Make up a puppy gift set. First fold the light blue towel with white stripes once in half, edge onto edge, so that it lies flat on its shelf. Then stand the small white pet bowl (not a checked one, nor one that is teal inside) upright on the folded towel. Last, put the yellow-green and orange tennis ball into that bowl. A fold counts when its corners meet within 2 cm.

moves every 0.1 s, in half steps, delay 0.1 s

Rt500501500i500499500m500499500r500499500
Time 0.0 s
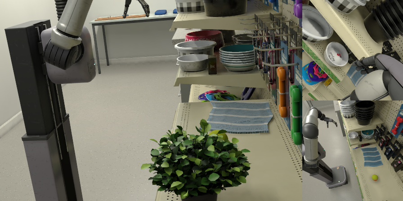C519 R480546667500600500599500488080t513490603i518589604m503590605r489590602e449503593

R502504491498500498500t500509501i500491501m500491500r500491500
R508510480493500495500t500511501i500486501m500488500r500488500
R516520458488500492500t500514501i500486501m500488500r500489500
R525530440482502489500t500512500i500488500m500488500r500488500
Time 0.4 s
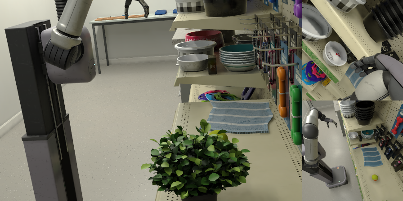C519 R481548663502600497599498488064t513501605i518576606m503578605r490579602e449503591

R533542420475502487500t500502500i500501500m500499500r500493500
R541548406470502483500t500510500i500495500m500497500r500493500
R543554396468502482500t500504500m500496500r500497500
R544556393467502480500i500497500m500495500r500497500
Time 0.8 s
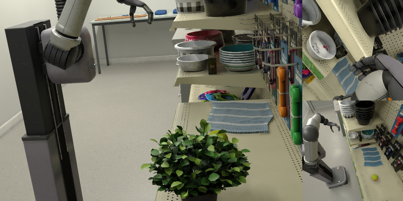C519 R488555648511598481598487488048t513510605i518569606m503573605r490570602e449502584

R544556391467502480500t500501500i500498500m500495500
R544556391466502480500t500511498i500494499
R544556391466502480500t501522496i500487498m500495499
R544558391466502480500t500505499i500497499m500497499
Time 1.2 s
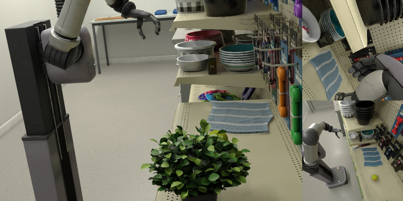C519 R496565628522590462596473491033t513520603i518563605m503568605r490569602e449503578

R544558393466502480500t500491501i500505500m500501500
R544558393467502480500i500508501m500502501
R546558393468498482500
R548558395470496483500
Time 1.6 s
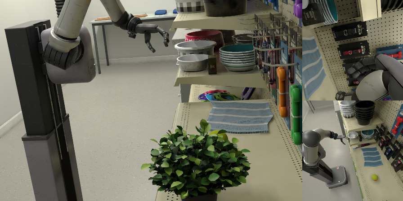C519 R504575609531578445592460497043t513512604i518567605m503568606r490569602e450504575

R553558396471490487500
R557558399474484491500
R564558402477476496500
R571556404482470502500
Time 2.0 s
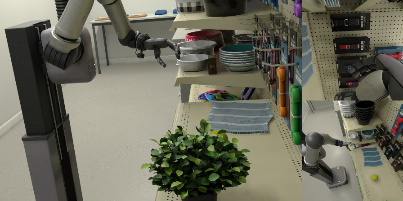C519 R513583593539567437589456508044t513511604i518568605m503568606r490568602e453506573

R574554410485464507500
R575552416488460511500
R575548424489458514500
R573546428489456514500
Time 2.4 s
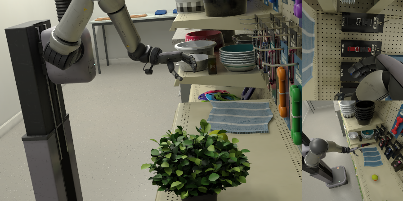C519 R528594575551564442586462534044t513511604i518568605m503568606r490568602e456512561

R572544431491456516500
R572544431491456516500e499548423
R571546435491456514500e501558424
R568550440489456514500e506570425
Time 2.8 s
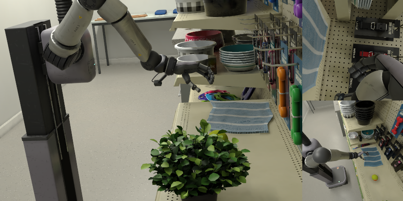C519 R541602564558566453577472557044t513511604i518568605m503568606r490568602e456520549

R564558451489458514500e511582431
R562566461489458516500
R558576474491458516500
R554584485491456516500
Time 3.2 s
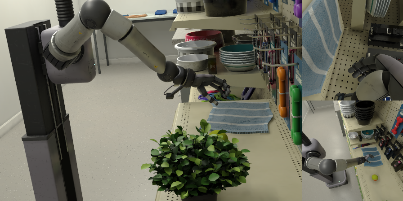C519 R551612557562569463565482574044t513511604i518568605m503568606r490568602e458530540

R545584489491462514500
R536576487492468510500
R524562485493478507500e488638470
R511548486
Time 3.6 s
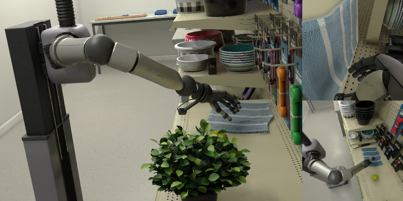C519 R559626556563573474548490587044t513511604i518568605m503568606r490568602e459555530

R503530495
R501516504
hold
hold
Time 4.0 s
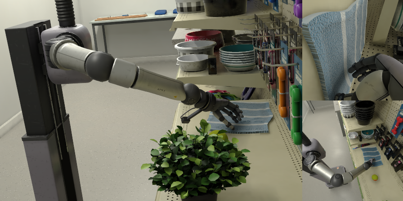C519 R560632554563573475545492589044t513511604i518568605m503568606r490568602e458567529

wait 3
R499496504
R497496507
R497496507
R499496506
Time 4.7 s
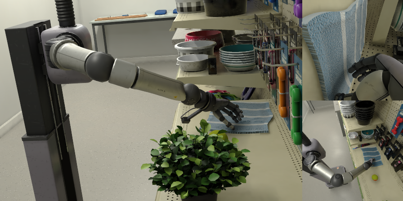C519 R560632555563573475545492589044t513511604i518568605m503568606r490568602e458567529

hold
hold
hold
R498498500
R495500497
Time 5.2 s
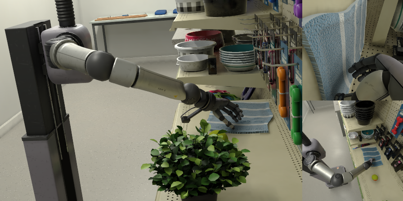C519 R560632555563573475545492589044t513511604i518568605m503568606r490568602e458567529

R493506493
R493508493
R495510495
R498510498
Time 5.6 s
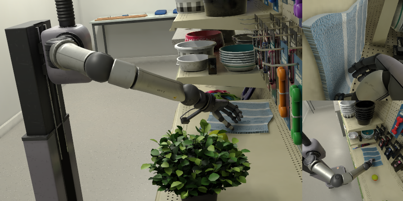C519 R559633554563573475545492589044t513511604i518568605m503568606r490568602e457568528

R498510500
R498510502
R498510502
hold
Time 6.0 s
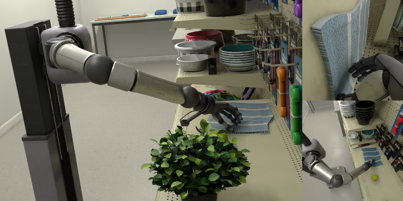C519 R559634553564573475545492589044t511511604i517568605m503568606r490568602e457570528

Rt502502501i500498500m500497500r500497500
R500508502t503506500i500497500m500498499r500493500
R500508502502500500500t503514498i500493499m500496499
R498510500t504521495i500488498m500494498
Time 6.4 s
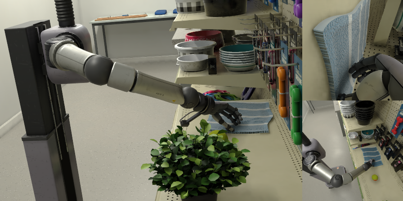C519 R559634553564573475545492589041t510513604i517567605m503566605r490566602e457570528

R498508500502500500500t504520495i500487498m500493499r500497500
R498508500502500500500t503515496i501489498m500493499r500496500
R498508500504500499500i501491499m500494500r500495500
R498508498504500499500t501506499i501492499m500495500r500494500
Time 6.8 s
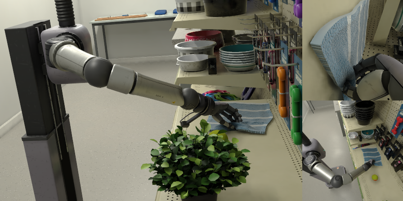C519 R559634554565572476545490589008t513536599i516555603m503558604r490559602e456572528

R496508499504500499500m500496499r500495500
R498510498504500499500t501505499i500493499m500496500r500495500
R498510498506500499500t501506498i500492498m500496499r500496500
Rt501507498i500491498m500496500r500497500
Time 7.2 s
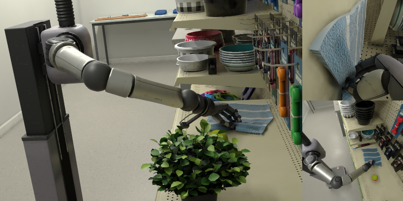C519 R559634554566572478545486588003t514537600i517553604m503553604r490553602e455575527

R498510498502500500500r500498500
Rm500496499r500498500
Rt501508497i501489497r500498500
Rm500496499r500498500
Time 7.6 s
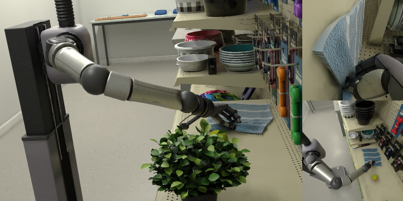C519 R559634553567572480545484588002t513538600i516553604m503552604r490551602e454577527

R500512498
Rt501509497m500496499r500499500
Ri500489497m500495499r500499500
Rt501509496
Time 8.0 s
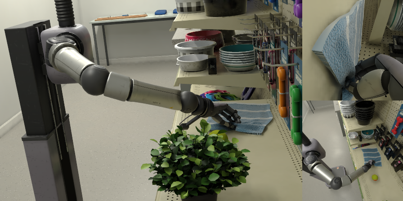C519 R559634553567572480544483588001t514538601i517553605m503551605r490548602e454577527

Rt501510495i500488496r500498500
R500512500i500487496m501494498
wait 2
R501508504495500505500
R502506508489500508500t501511495r500499500
R504500518480502512500
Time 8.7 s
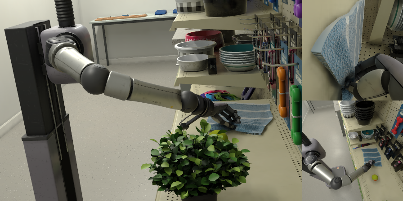C519 R559634554566572478545486588001t514537601i516551605m504550605r490546602e455575527

R505494524473502518500
R505488526465502519500
R508482519462504522500t501512495
R510478520457506521500
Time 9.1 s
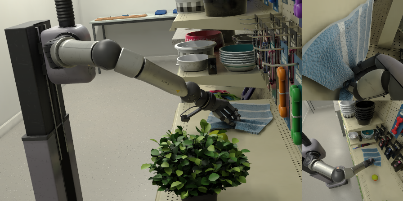C519 R559633558558574465546506589001t514537602i517551605m504550605r490546602e467554538

R511474526455506521500
R515474536455504521500i500488496m500495498
R515476546457502521500
R518480562459500520500t501513494
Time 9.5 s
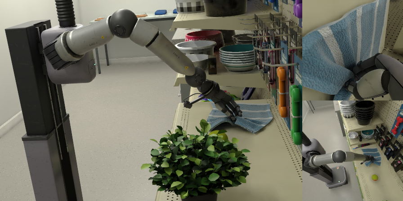C519 R562630563548569446545534583000t514537602i517550605m504549605r490546602e478539563

R523484577461500520500r500499500e528502633
R527486595469500516500e521518616
R527490607478500511500e515528597
R528490611
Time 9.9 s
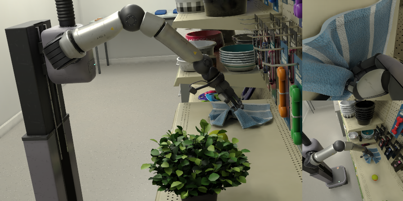C519 R566627577541562433540553574000t515536602i517550605m504548604r490545602e482541584

R528494611498500500500t500514494
R529494604504500497500
R525496597507500496500
R521496577507500495500i500488496m500495498
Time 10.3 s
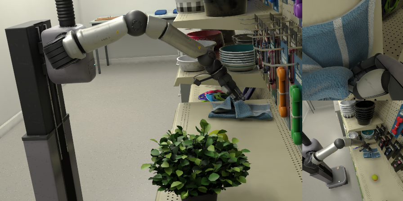C519 R571626593541562433541554574000t515537602i517550605m504548604r490545602e483546592

R514498558507500496500
R507498535
Ri499487495r500499500
Rt500515493
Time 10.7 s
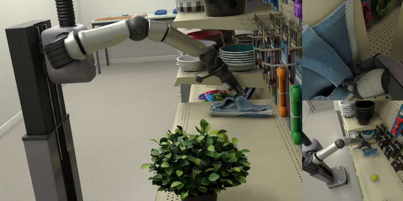C519 R573626603542564435541550576000t515537602i519550605m503548605r490545602e484551597

hold
hold
hold
hold
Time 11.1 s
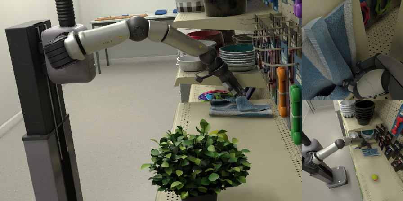C519 R573626603542564435541550576000t515537602i519550605m503548605r490544602e484551597

R497498496
hold
hold
hold
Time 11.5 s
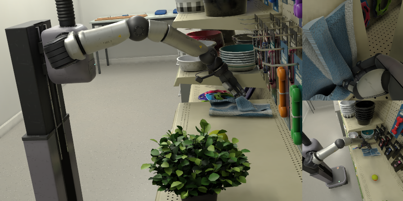C519 R573626602542564435541550576000t515537602i519550605m503548605r490544602e484551596

hold
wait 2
R500500510
R502502520
R502510522
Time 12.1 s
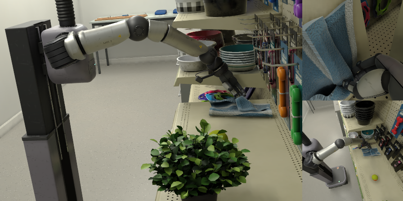C519 R573626602542564435541550576000t515537602i519550605m503548605r490544602e484551596

R501516514t500514494i498488495
R499514506t499506497i499494497m500501499r499506500
Rt498489502i500507500m500511501r500513501
Rt498477502i500515500m500516501r500521500
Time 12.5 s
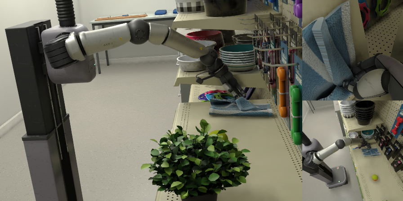C519 R574629605542564435541550576001t515537602i518551605m503550605r489547602e484555598

Rt498474502i500516500m500514501r501516500
Rt499483501i500511500m500509500r500510499
Ri500504500r500505499
hold
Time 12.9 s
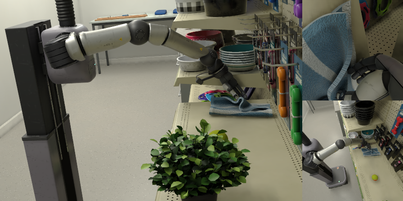C519 R574629605542564435541550576041t512513605i518567605m503565605r490565602e484555598

hold
Rt500501500
Rt500498500i500503500m500504500r500503500
R498488500t500496500i500505500m500505500r500505500
R498476500
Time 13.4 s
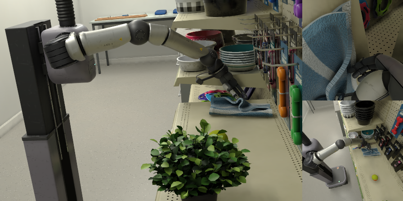C519 R574629605542564435541550576046t512510605i518569605m503569605r489569602e484554598

R498462500t500497500
R498454500
R498456500
R498466500
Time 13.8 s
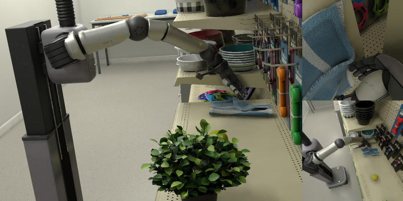C519 R574623605542564435541550576051t512507605i518572605m503571605r489572602e483551598

R498478500
hold
hold
hold
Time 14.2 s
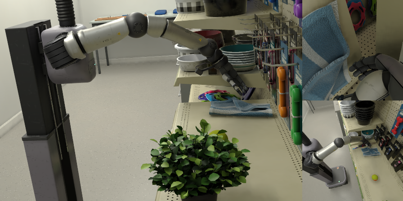C519 R574620605542564435541550576051t512507605i518572605m503571605r489572602e483548597

R494498499506504499500t500503500i500496500m500496500r500496500
R489498498512510498500t500511500i500488500m500488500r500488500
R484498493520518498500i500488500m500488500r500488500
R480496490526524497500t500511500i500488500m500488500r500488500
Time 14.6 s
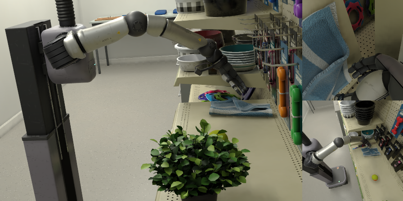C519 R573620605540566437544547577038t512513605i518564606m503564606r489565602e483547597

R475496489532528498500t500511500i500491500m500494500r500490500
R475496487534530497500t500509500m500494500r500495500
R473496487536532497500t500505500i500495500m500495500r500496500
R473496487536532497500t500502499m500498499r500498500
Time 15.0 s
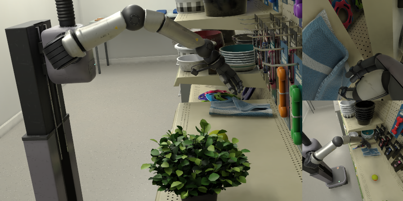C519 R568620603530578445559529575015t512525605i518553606m503554606r489554602e481540594

R473496487536532497500t501508498i500494499m500497499
R473498487534530497500t500501500i500499500m500499500
R473498487534530497500
R473498487534532497500i500502500
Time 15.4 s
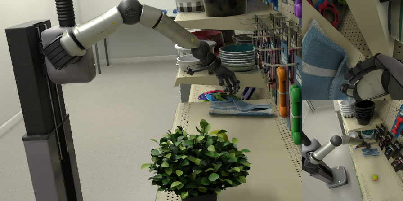C519 R564620601524587456572515568009t513529604i518550605m503552605r489552602e479535591

R473498487536532497500t500499500
R471498485536532497500
R473500485536530497500
R473506485532528498500
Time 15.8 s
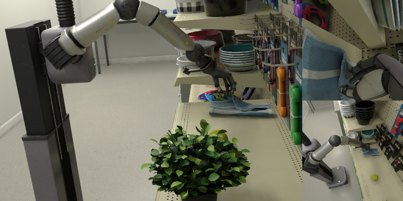C519 R559620599518595474585499553012t513527604i518551605m503552605r489552602e477530586

R477522488526524499500
R484538491518518498500
R499548496512510498500
R518546500
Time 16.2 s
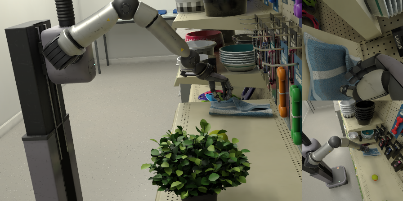C519 R556625597517597484590492543012t513527604i518551605m503552605r489552602e477530584

R536532507503502495500
R547518513503502493500
R554504518506504489500
R557498519509506482500
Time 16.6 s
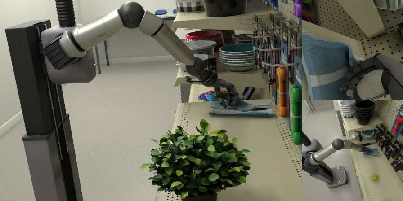C519 R563630598519597486591488541012t513527604i518551605m503552605r489552602e481538583

R561496520513508475500
R561494520517508470500
R564492522518508468500
R564492522520506466500
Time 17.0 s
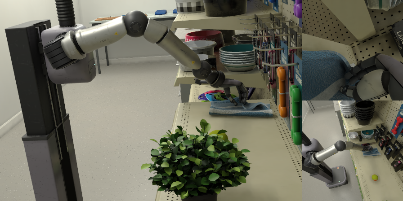C519 R575629602534594494589470534012t513527604i518551605m503552605r489552602e484548584

R562490522521504461500
R559490521520502459500
R559490521520502457500
R553488518521502461500
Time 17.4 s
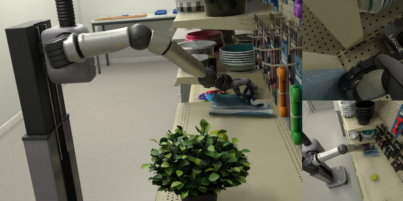C519 R587628606555584504580447527012t513527604i518551605m503552605r489552602e486560583

R522476508516494478500
R485458497508486500500
R453444487502480520500
R433438483498476531500
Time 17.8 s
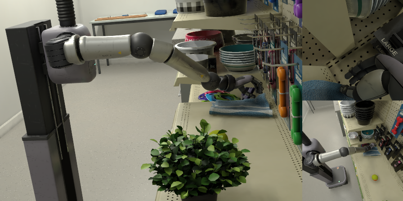C519 R588622606558580512576441528012t513527604i518551605m503552605r489552602e485559578

R425438484497476535500
R426442486495476536500
R439452490496480529500
R455462491496484523500
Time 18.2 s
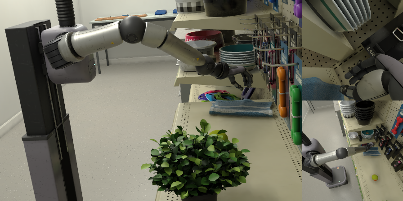C519 R577614604541590517581456538012t513527604i518551605m503552605r489552602e482548567

R475476495
hold
R494496501
R496498503
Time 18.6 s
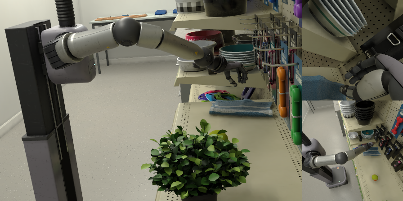C519 R573610603533593518582462543012t513527604i518551605m503552605r489552602e478548557

hold
hold
R511512504499502496500
R528530509500504490500
R550552515501508484500
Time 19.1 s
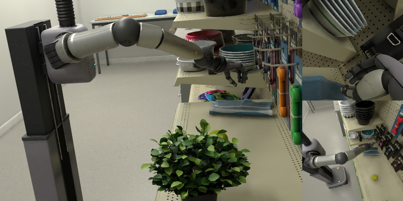C519 R573611603534592517582461543012t513527604i518551605m503552605r489552602e479549558

R565562518500512480500
R576558524500514480500
R577548528498514480500
R556542526499512486500
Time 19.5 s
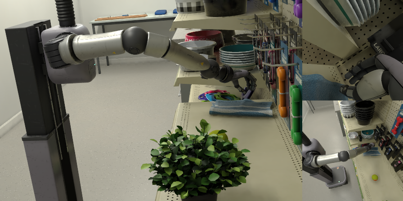C519 R585621606545588515580453537012t513527604i518551605m503552605r489552602e484564570

R529540523
R498534521498500498500
R476528521496496503500
R461516520495492507500
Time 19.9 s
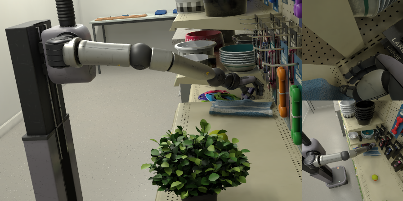C519 R590628609549586513579450535012t513527604i518551605m503552605r489552602e485573576

R453508520494490509500
R446502517494488511500
R442500518494488511500
R440498516494486509500
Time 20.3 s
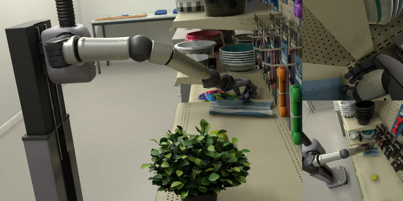C519 R582630613543589513579455542012t513527604i518551605m503552605r489552602e485561575

R438498516494486509500
R436498517496486509500
R436498517496486509500
R436498517495486507500
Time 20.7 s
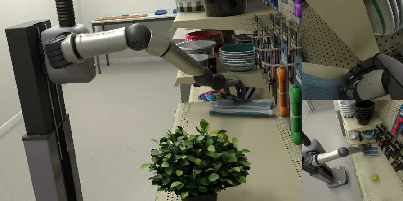C519 R571630616538592513578461549012t513527604i518551605m503552605r489552602e484552574

R436498515497486505500
R436498517497486505500
R438496514497488505500
R437488510499490504500
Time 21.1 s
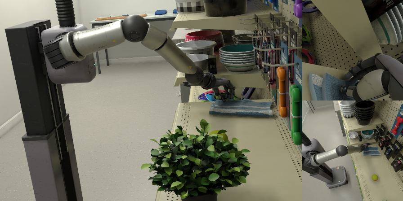C519 R562630618534593514575464556012t513527604i518551605m503552605r489552602e483547573

R439474502499492504500
R451450481499496504500
R468432462499500506500
R481432455502502508500
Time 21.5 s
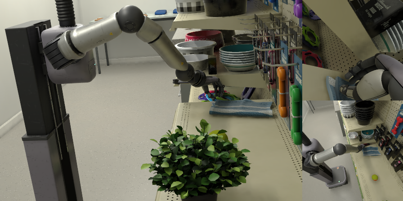C519 R552627618531594515573466560012t513527604i518551605m503552605r489552602e480538571

R488444462
R493464477501502504500
hold
hold
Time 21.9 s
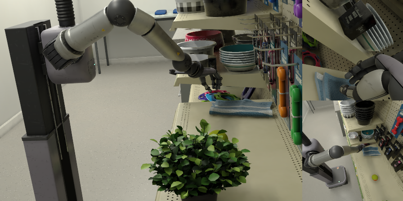C519 R549616611528595515575469558012t513527604i518551605m503552605r489552602e474532562

hold
hold
R495502493504500497500t500496500i500504500m500504500r500504500
R487506486509502492500t500488500i500512500m500512500r500509500
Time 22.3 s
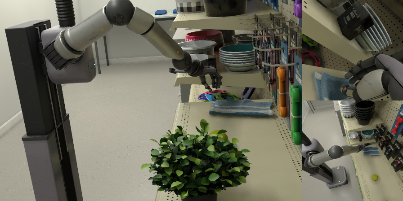C519 R549616611528595515575469558012t513527604i518551605m503552605r489552602e473532561

R477512474514502487500r500509500
R468518463519504482500r500508500
R464526452524504477500
R464534444526504475500
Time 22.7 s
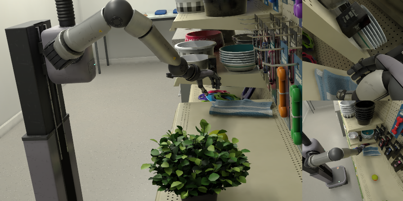C519 R547618607534592521573460555033t512516604i518562605m503563605r489562602e472533557

R475540444525506473500
R488546449522506475500
R498542460515506481500
R502534471509504486500
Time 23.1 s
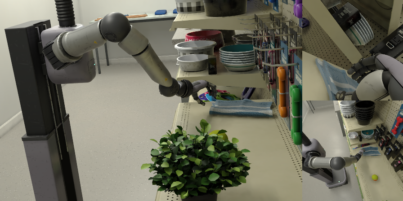C519 R543625597550580533567440545035t512515604i518563605m503563605r489564602e470546544

R501520485
R501510494
hold
hold
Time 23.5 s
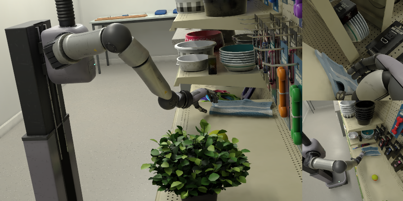C519 R543629594554577535564436542035t512515604i518563605m503563605r489564602e471550543

hold
hold
hold
R499498504
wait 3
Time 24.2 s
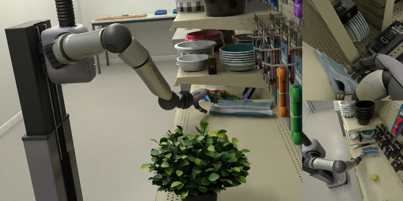C519 R543629594554577535564436542035t512515604i518563605m503563605r489564602e471550543

R502494510499502504500
R503492516496504509500
R505486527491506516500
R507486535486508523500
R511482545483512530500
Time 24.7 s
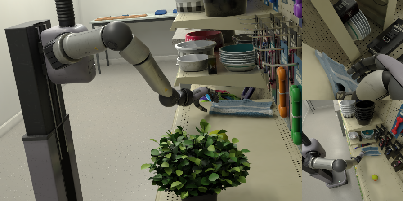C519 R544627597550581531569441542035t512515604i518563605m503563605r489564602e472545547

R516484550482514534500
R521490555483516536500
R529496555483516538500
R535504554483516538500
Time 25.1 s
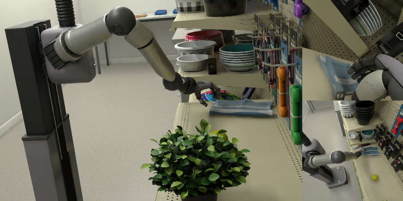C519 R546626603536591521581458541035t512515604i518563605m503564605r489564602e475538557

R539508551485516536500
R536510548488514531500
R531508541489512527500
R522512530492508520500
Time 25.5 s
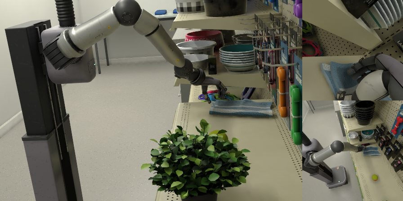C519 R553628613515598509592483535035t512515604i518563605m503564605r489564602e479535580

R514514522494506511500
R509518513497504507500
R505518507
R500514502
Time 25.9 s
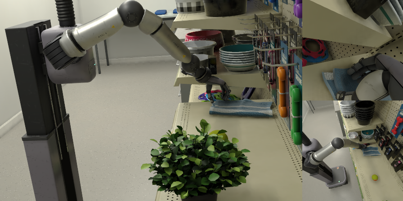C519 R555630616508600506594491532035t512515604i518563605m503564605r489564602e480537586

hold
R498502500
hold
hold
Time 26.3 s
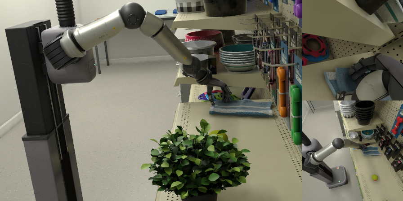C519 R555632616507600506594491532035t512515604i518563605m503564605r489564602e481539586

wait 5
R498502500
R498504500
hold
hold
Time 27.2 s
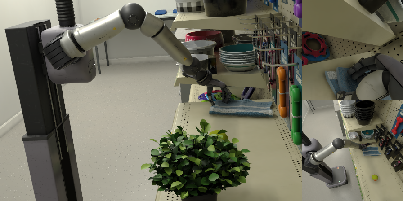C519 R555633616507600506594491532035t512515604i518563605m503564605r489564602e481539586

hold
R500500502t500503500i500497500m500497500r500497500
R502500502t500506500m500498500r500494500
R505500503t501512498i500495499m500497499
R507498503t501515497i500492499m500496499r500495500
R507498505t501513497m500495499r500496500
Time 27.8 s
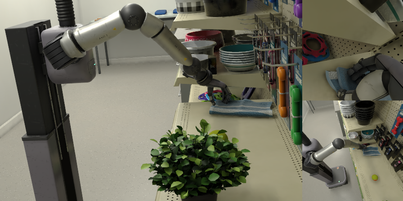C519 R556633616507600506594491532024t513523604i518560605m503561605r489559602e482540586

R507498505i500494499
R505498505t500505499i500495499m500496500r500497500
R505498503t500504499m500497500r500497500
R505498503i500496499m500497500r500497500
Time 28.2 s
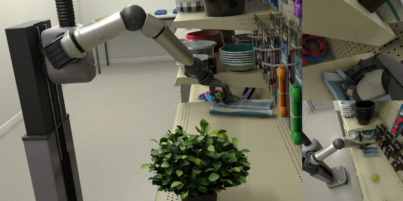C519 R558633617507600506594491532008t514533601i518552604m503555604r489555602e482541587

R505498503t500503500m500497500r500497500
Rt500503500i499497500r500497500
Rt500504499i499496500m500498500
R500500502t500505499m500498500r500497500
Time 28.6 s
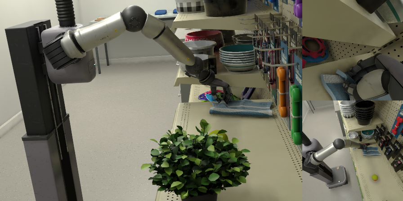C519 R558633617507600506594491532004t513535602i518551604m503552604r489551602e482541587

Ri500495499m500497500
Rt501506498r500498500
Ri500494498m500497499r500498500
Rt501507497r500498500
hold
R498498500
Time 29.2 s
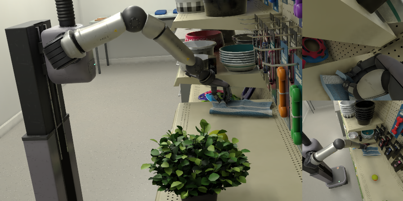C519 R559633617507600506594491532002t513536602i517550604m503550604r489547602e482542587

Rt501506498
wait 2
Rt501507498m500498500
R498494500i500494498r500499500
R496486501
R490482500i500493498m501497499
R484484499r500499500
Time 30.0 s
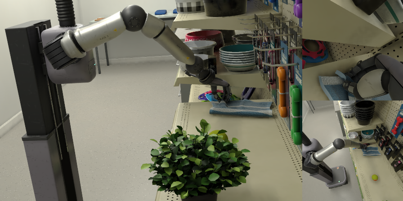C519 R558632617507600506594491532001t513536602i518550605m503550605r489546602e482541587

R480488500t501507497
R479492498m500497499
R484496499i499493498
R490496500
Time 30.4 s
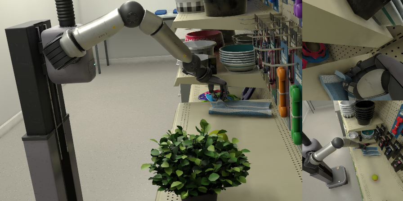C519 R555630617507600506594491532001t514536603i518550605m504549605r489546602e481537587

R494498501
Rt501508497i500493498r500499500
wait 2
R496498501t500507497i499494498r500501500
R494498499t500500499i500498499m500501500r500504500
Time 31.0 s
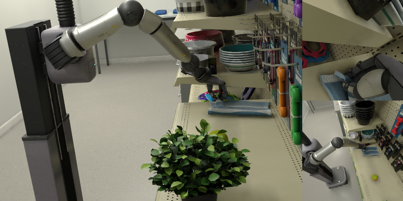C519 R555630617507600506594491532001t514535603i518549605m504549605r489545602e480536587

R491496498t499491501i500504500m500505500r500507500
R491496498t499490502m500505501r500508500
R491496498t499486502i500510501m500509501r500510500
R492496500t500493501i500505500m500504500r500506500
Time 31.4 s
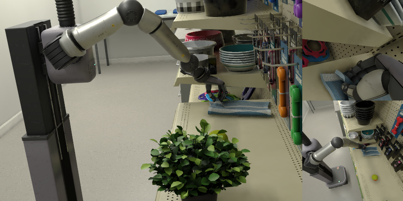C519 R553630616507600506594491532013t512527604i518552605m504553605r489552602e480535586

R492496500t500493500i500507500m500507500r500507500
R491496498t500498500i500502500m500502500r500503500
R489490498499496496500t500494500i500506500m500506500r500506500
R489484498501490494500
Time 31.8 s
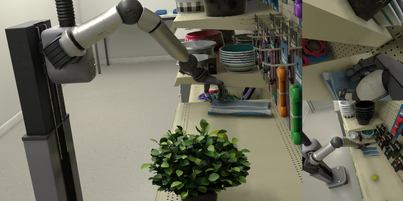C519 R552629616507600506594491532027t512520604i518559605m503559605r489560602e479534586

R487474496502484487500m500504500
R487464494503478483500
R484456489504474481500
R483452485504470479500
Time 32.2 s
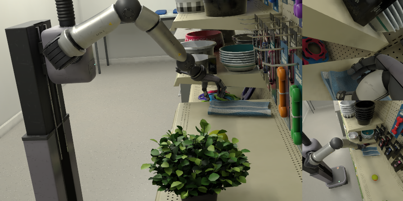C519 R551625615514599508590484541035t512516604i518563605m503564605r489564602e477531577

R484452483504472477500
R487456484504474479500
R489466488503480485500
R492476491502486489500
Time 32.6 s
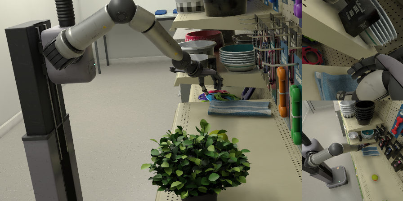C519 R548617612525596513579472555035t512516604i518563605m503564605r489564602e473532562

R497486495501492494500
hold
hold
hold
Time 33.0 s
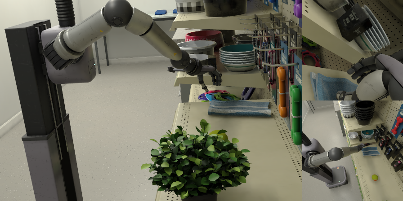C519 R548615611528595515575469558035t512516604i518563605m503564605r489564602e472532558

hold
hold
R496500503
hold
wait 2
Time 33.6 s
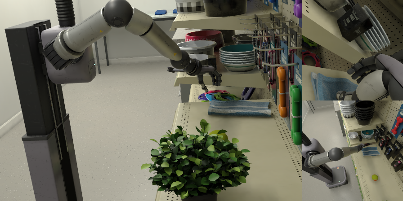C519 R548615611528595515575469558035t512516604i518563605m503564605r489564602e472532558

R493484504t500503500i500496500m500496500r500496500
R485464505502500498500t501505500i500498500m500499500
R473436507501502496500t500503500i500497500m500497500
R460418516501502494500t500504500
R441414540502504491500t501509498i500495499m500497499
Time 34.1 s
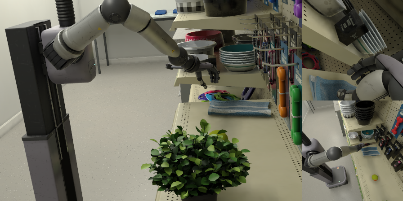C519 R545608612529594515575467557029t513519604i518561605m503561605r489560602e468525559

R425424564502504491500t500499500i500499500m500499500
R413438585502504491500t500497500
R409452596502504491500
R408460600503504493500
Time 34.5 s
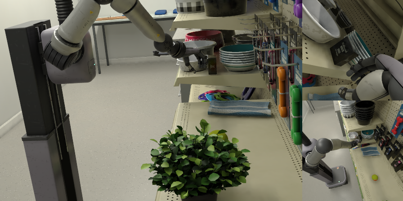C519 R533595623535592516574463555026t513520604i518559605m503560605r489560602e458509573

R412466601503504493500
R429478606501504494500
R452490609501504494500e464490605
R483504607e498512580
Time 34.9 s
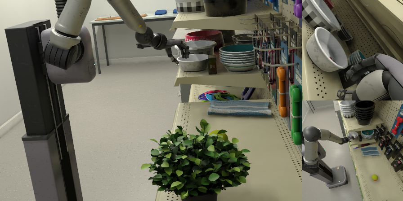C519 R520590638538591516574459553028t513519604i518559605m503560605r489560602e449503589

R505514599e523524557
R516518578e532528538
R516514558e529524523
R509508535e520516510
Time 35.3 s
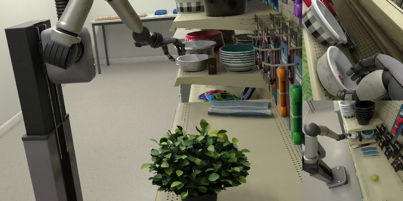C519 R520592656540590516574458552028t513519604i518559605m503560605r489560602e452507602

R503502516
hold
hold
hold
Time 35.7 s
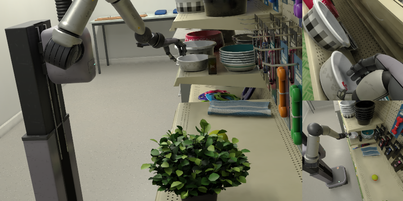C519 R520593659540590516574458552028t513519604i518559605m503560605r489560602e453508603

hold
hold
R500500498
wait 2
R500498500
hold
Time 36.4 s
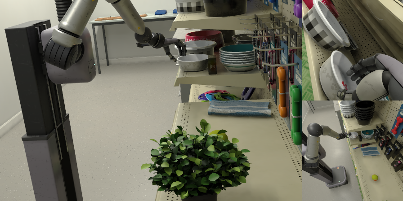C519 R521593659540590516574458552028t513519604i518559605m503560605r489560602e453508602

hold
R502512502e517510493
R506526501e534520485
R508540500e549532480
R510546500t500502500i500499500m500498500r500498500e553536481
R508542500t500505500i500498500e544534487
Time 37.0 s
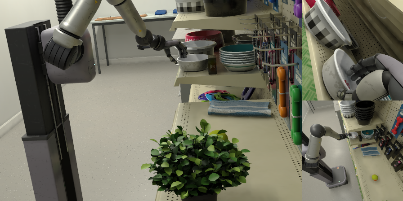C519 R522597659540590516574458552028t513519604i518559605m503560605r489560602e460512599

R506536501t500502500
R504522501t500506499i500496500m500498500
Rt500499500i500500501m500499500
Ri500501500
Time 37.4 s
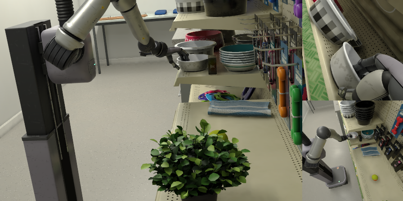C519 R523603659540590516574458552020t513524604i518556605m503557605r489558602e464516599

R498500500t500501501i500496500m500496500r500495500
Rt500503501i500494500m500495500
Rt500504500m500495500r500494500
Rt500505500i500494500m500495500r500494500
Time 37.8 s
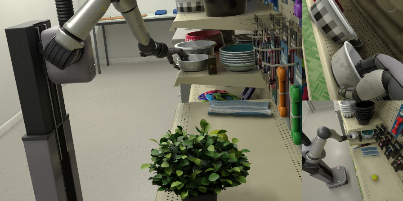C519 R523603659540590516574458552016t513524605i518553606m504553605r489554602e464516599

Rt500505500i500494500m500495500r500494500
Rt500505500i500493500m500495500r500494500
Rt500505500i500493500m500495500r500494500
Rt500505500m500495500r500495500
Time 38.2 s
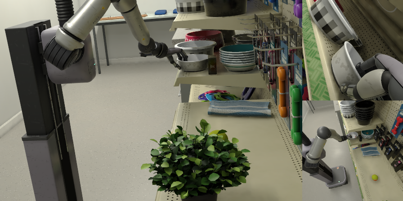C519 R523603659540590516574458552004t513530605i518546606m504547605r489547603e464516599

Rt500501500r500495500
Rt501509497i499494498m500499499r501497499
Rt502518493i499492497m500498498r501496498
Rt503524489i499489495m500497497r501496498
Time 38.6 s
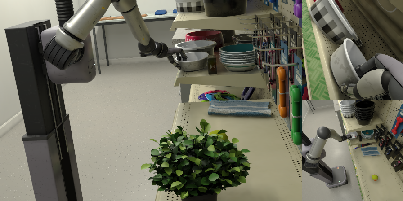C519 R523603659540590516574458552001t513530605i518543606m504544605r489543603e464516599

Rt502522490i499489495
Rt502523490i498487495m500496499
Ri498488495
hold
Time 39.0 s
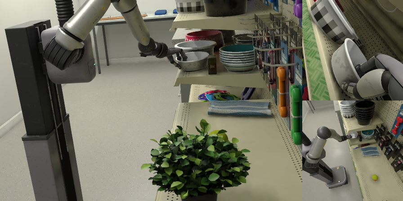C519 R523603659540590516574458552000t514531605i521542606m503542604r490543603e464516599

Rt500523490
hold
hold
R496484499
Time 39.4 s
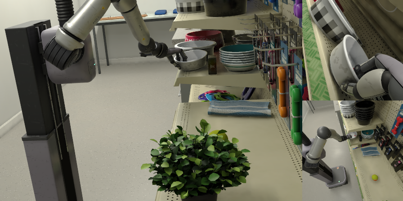C519 R523603659540590516574458552000t514530605i522540605m503541604r490543603e464516599

R491472496
R470468482
R450474463
R442482434
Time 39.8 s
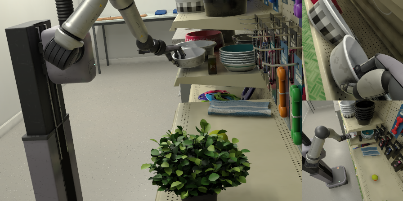C519 R519599656540590516574458552000t514530605i522540605m503541604r490543603e460511596

R448490410i494489495r501495497
R462494391
R474498379
R481500373
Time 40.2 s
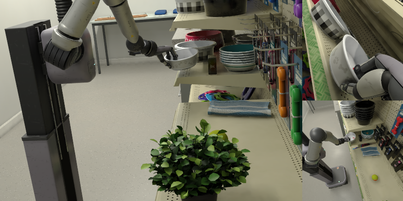C519 R512598639540590516574458552000t514530605i522540605m503541604r490543602e457507581

R489500372i494488494r500496498
R508500376
R532502384
R564506400t501524490i498488495m501497498
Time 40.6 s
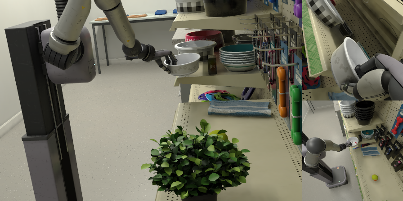C519 R511598620540590517574457552000t513531605i518542605m503541604r490543602e453508564

R589508413
R606508428
R613508435i503488495
R613512441
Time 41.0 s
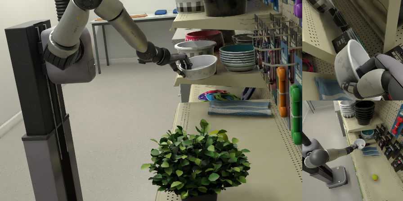C519 R529599604540590517574458552000t513532605i514543605m504541604r490541601e454519547

R610520446
R600536458
R588554468
R572566482
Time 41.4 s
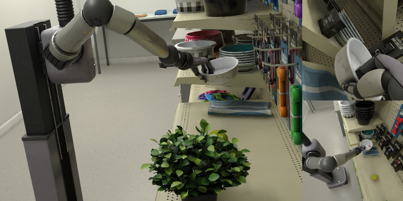C519 R547605595540590516574458552000t513532605i514542605m504541604r490541601e462532542

R557568491
R540558498
R529542500t501523490i502489496r500499500
R515524501
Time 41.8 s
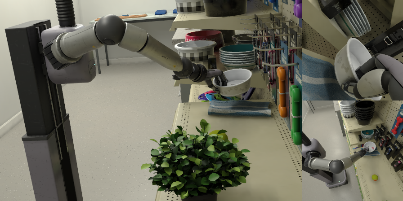C519 R555615594540590516574458552000t513532605i514542605m504541604r490541601e467543542

hold
hold
hold
hold
hold
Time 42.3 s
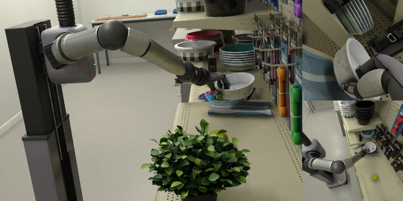C519 R556617593540590516574458552000t513532605i516542605m504541604r489542602e469547542

R497496505
R497496507
hold
hold
hold
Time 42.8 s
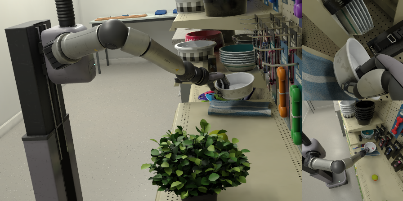C519 R556617594540590516574458552000t513532605i516542605m504541604r489542602e469546542

hold
R498506502497500505500
R499514504492500510500
R501526506487500517500
R503534505483500520500
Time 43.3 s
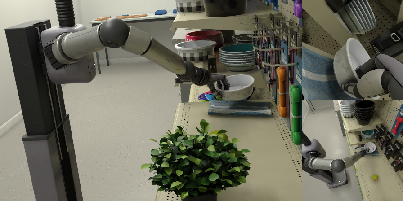C519 R556619594537592514576462553000t513532605i516542605m504541604r489542602e469546543

R503536505483500520500t500523489m500496497
R503532504485500517500
R501526504
R498522502495500505500t499517493i501490496m500497498
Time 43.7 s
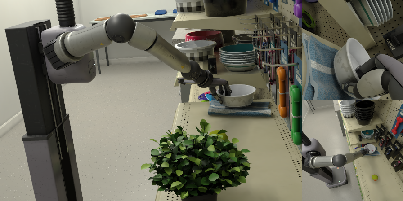C519 R556626594525597505579476556000t513532604i516543606m504542603r489542602e474544552

R498514502t500506498i501497499m500499499r500499500
R498506502t500499500i499501500m500501500r500501500
Rt500499500i499503501m500502501r500502500
Rt500498500i499504501m500504501r500504500
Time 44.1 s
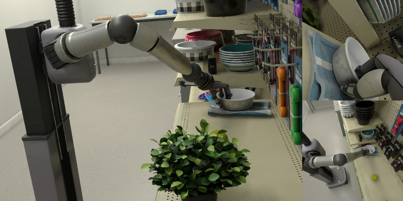C519 R556628594525597504579477556001t513529605i516543605m504543603r489543602e475545553

Rt500497499i499508501m500505500r500505500
Rt500489499i499516499m500512500r500511500
Rt500491499i501514500m500511501r500509499
Rt500495500i502509498m499509501r500508500
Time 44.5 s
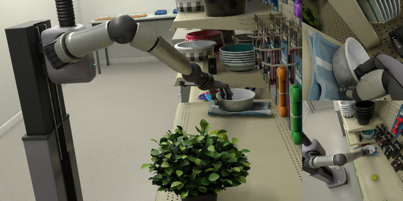C519 R556628594525597504579477556019t513522604i515554606m504553604r489553602e475545553

Rm499504501r500506500
hold
Ri501500500r500502500
Rm500501500
hold
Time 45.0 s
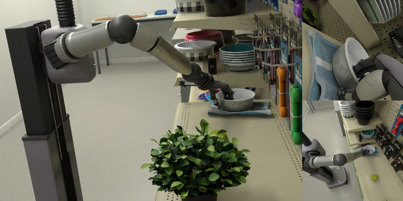C519 R556628594525597504579477556024t513521604i517558605m503557605r489558602e475545553

hold
R496482501
R491464498t500496500i500505500m500505500r500505500
R488442492t500487500i500513500m500513500r500511500
R484430483498500502500t500479500i500521500m500517501r500518500
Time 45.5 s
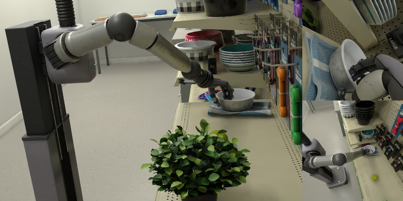C519 R556624594525597505579477556028t513519604i518560605m503560605r489561602e474543552

R482434459499502504500t500476500i500523500m500520501r501519501
R478446431499506506500m500517500r500517500
R477462403500508508500
R475474383500508510500r500505499
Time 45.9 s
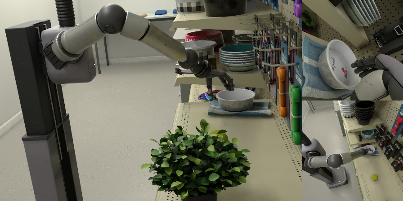C519 R552613583522597503581480554079t513493604i518585605m503584606r489584603e466535545

R475482372498510513500
R476484370498510513500
R476484370498510513500
R476484370499510515500
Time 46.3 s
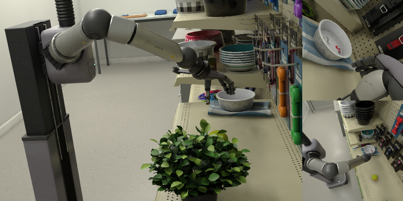C519 R548611561515599502586486550080t513493604i518586605m503586605r490586602e457538534

R476482368499510515500
R476484370498510513500
R477490374498510513500
R476502380498510513500
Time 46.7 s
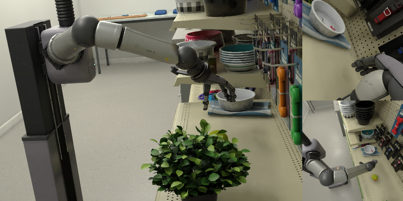C519 R544608538507600501589493545080t513493604i518586605m503586605r490586602e451542528

R479516394498510511500
R482528408498508509500
R486528431499506506500
R490524451499506506500
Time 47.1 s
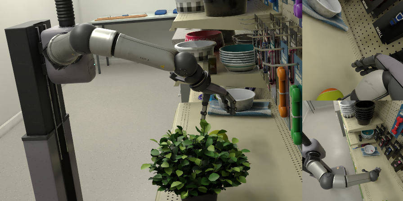C519 R540612521502600500591498540080t513493604i518586605m503586605r490586602e450547526

R495514474
hold
hold
hold
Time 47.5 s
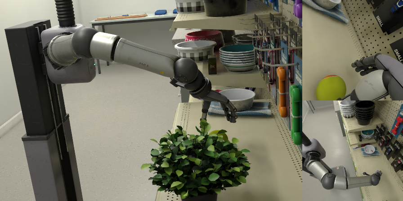C519 R540614518500600501592500539080t513493604i518586605m503586605r490586602e451549526

R498510500
R498524500
R498542500
R500554498
R500560498
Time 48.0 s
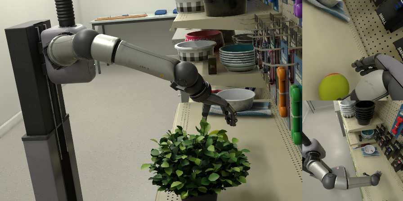C519 R540619517500600500592500539080t513493604i518586605m503586605r490586602e452552526

R500560500t500504500i500496500m500496500r500496500
R500550500t500504501i500498501m500499500
R498538500t500509502i500496501m500498500r500497500
R498522500t500501500i500499500
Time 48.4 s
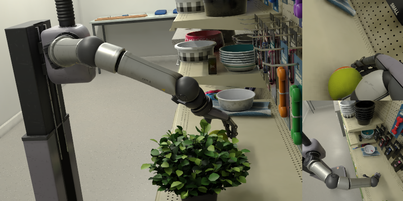C519 R540629517500600500592500539075t513496605i518584606m503584605r490582602e455557527

Rt500504500i500497500m500498500
Rt500507501i500497500m500497500r500496500
Rt500509501i500497500m500497500
hold
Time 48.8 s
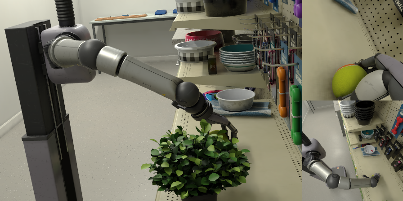C519 R540631517500600500592500539067t513500606i517578607m503581605r490580602e455558527

hold
Ri500498499
Ri500498499
Rt500506500i500498499m500499500
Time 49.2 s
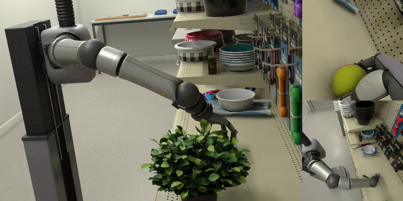C519 R540631517500600500592500539063t513503606i517577607m503580605r490578602e455558527

hold
hold
hold
Rt501512500i500496499m500497500r500499500
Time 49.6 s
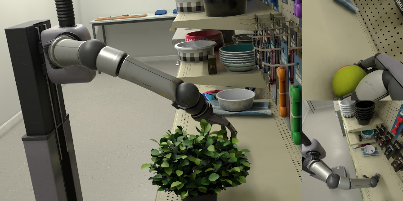C519 R540631517500600500592500539061t512504605i517576608m503580605r490578602e455558527

Rt501513500i500495499
R499488504t501513500i500493499m500497500r500498500
R502474508t501511499i500492499m500496500r500496500
R502450512i500490499m500495500r500495500
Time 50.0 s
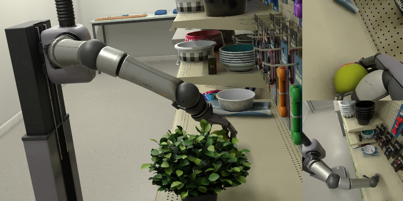C519 R540631517500600500592500539052t513510606i518574607m503576605r490577602e455557527

R504426518t501510498
R509412533t501512498i499488499m500494500r500494500
R518410560t501515497i499487498m500492499r500492500
R528424588t500515497i499486498m500491499r500492500
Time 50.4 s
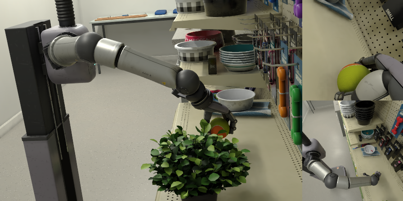C519 R541621519500600500592500539044t514514605i518570606m503572605r490572602e453551527

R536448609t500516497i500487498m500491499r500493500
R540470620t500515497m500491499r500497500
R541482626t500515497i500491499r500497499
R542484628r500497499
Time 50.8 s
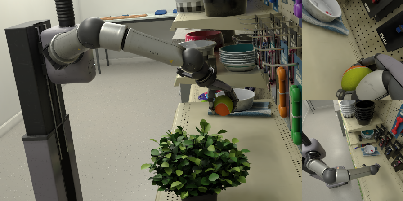C519 R547611536500600500592500539033t514518604i518562605m503566605r489566602e457542532

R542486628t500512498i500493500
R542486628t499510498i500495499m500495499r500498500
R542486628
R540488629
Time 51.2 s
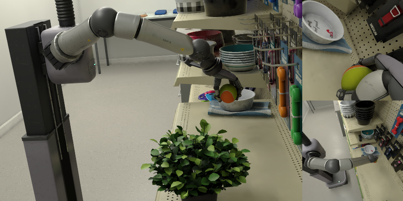C519 R554609557500600500592500539032t513518604i518561605m503565605r489565602e465537543

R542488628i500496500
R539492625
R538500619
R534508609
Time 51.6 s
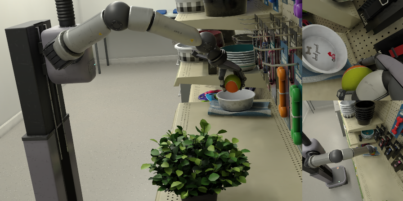C519 R562607579499600500592500539032t513518604i518561605m503565605r489565602e473535557

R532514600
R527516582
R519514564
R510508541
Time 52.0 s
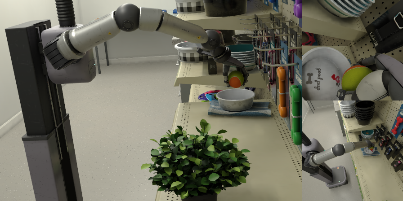C519 R568609596499600500592500539032t513518604i518561605m503565605r489565602e479539570

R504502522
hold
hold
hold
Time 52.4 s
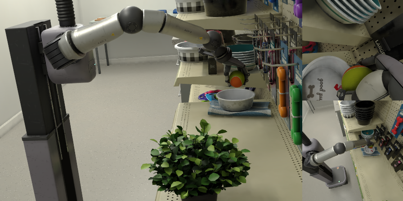C519 R570611601500600500592500539032t513518604i518561605m503565605r489565602e481541574

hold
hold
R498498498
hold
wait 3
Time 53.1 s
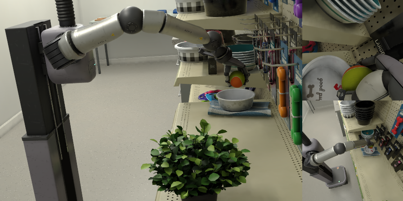C519 R570611601500600500592500539032t513518604i518561605m503565605r489565602e481541574

R496510503
R496526503
R495546503t500509498i499496499m501495498r501497499
R496558503
R495560503
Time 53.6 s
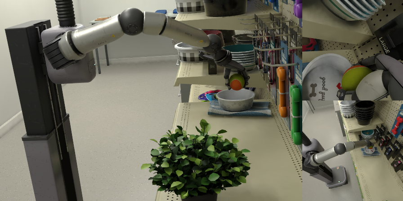C519 R569615601500600500592500539032t513518604i518561605m503565605r489565602e482543574

R496552503
R496540503
R496528503t500507499i500498500m500496499r500499500
R496516503t500502500i500499500m500499500
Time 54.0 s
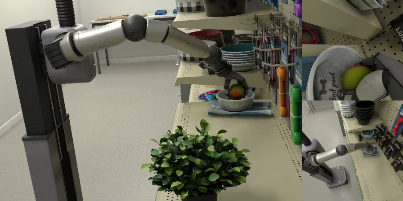C519 R569625601500600500592500539032t513518604i517561605m504565605r490564601e483549574

Rt500499500i500501500m500501500r500501500
Rt500498500i500502500m500502500r500502500
Rt500497500i500503500m500503500r500504500
Rt500497500i500504500m500504500r500504500
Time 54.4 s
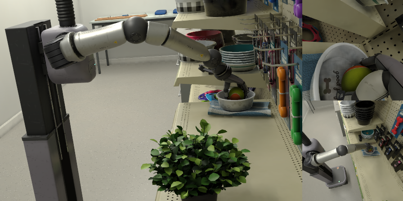C519 R569627601500600500592500539036t513515604i517563605m503567605r490566602e484549574

Rt500486500i500514500m500512500r500512500
Rt500483500i500517500m500515500r500513500
Rt500486500m500511500r500511500
Rm500504500
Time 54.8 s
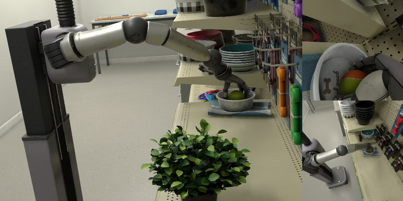C519 R569627601500600500592500539064t513502604i517578605m503580605r490579602e484549574

Ri500502500
hold
hold
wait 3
R498480500t500498500i500502500m500502500r500502500
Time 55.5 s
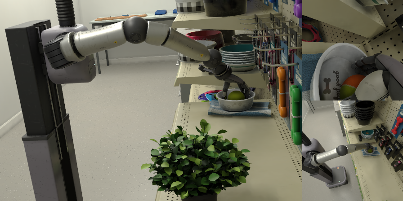C519 R569627601500600500592500539071t513497604i518581605m503581605r490582602e484549574

R498460500
R498434500m500502500
R494416501
R481402498
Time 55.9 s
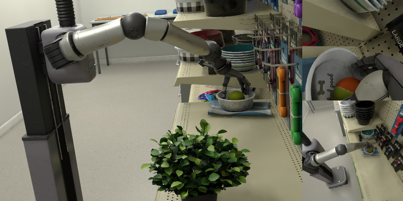C519 R569617601500600500592500539075t513495604i518583605m503583605r489584602e482543574

R462398493
R432408487
R404424480
R385438476
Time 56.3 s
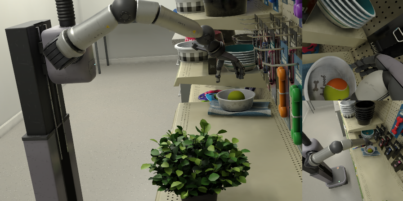C519 R559602599500600500592500539075t513495604i518583605m503583605r489584602e473527570

R376448474
R383458476
R396464480
R422472485
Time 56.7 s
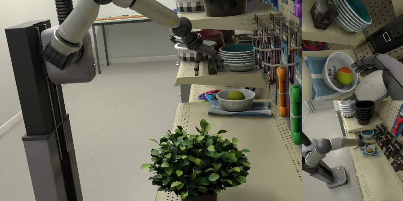C519 R540594595501600500592499538075t513495604i518583605m503583605r489584602e458512565

R445480491
R468490494
hold
hold
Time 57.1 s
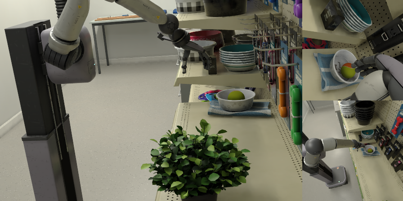C519 R532591593500600500592500539075t513495604i518583605m503583605r489584602e452508563

R498498502
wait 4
R501500504
hold
hold
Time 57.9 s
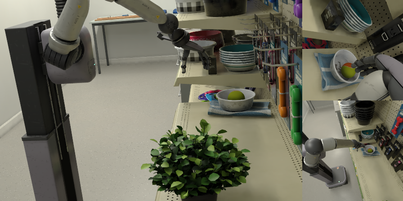C519 R533591593500600500592500539075t513495604i518583605m503583605r489584602e452508563

hold
hold
hold
hold
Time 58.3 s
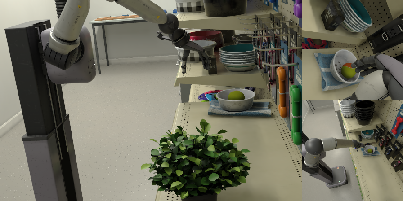C519 R533591593500600500592500539075t513495604i518583605m503583605r489584602e452508563

hold
hold
hold
hold
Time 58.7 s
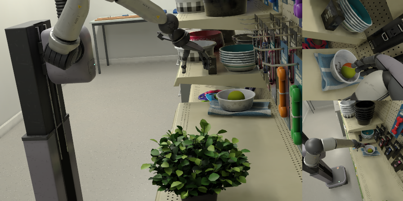C519 R533591593500600500592500539075t513495604i518583605m503583605r489584602e452508563

done
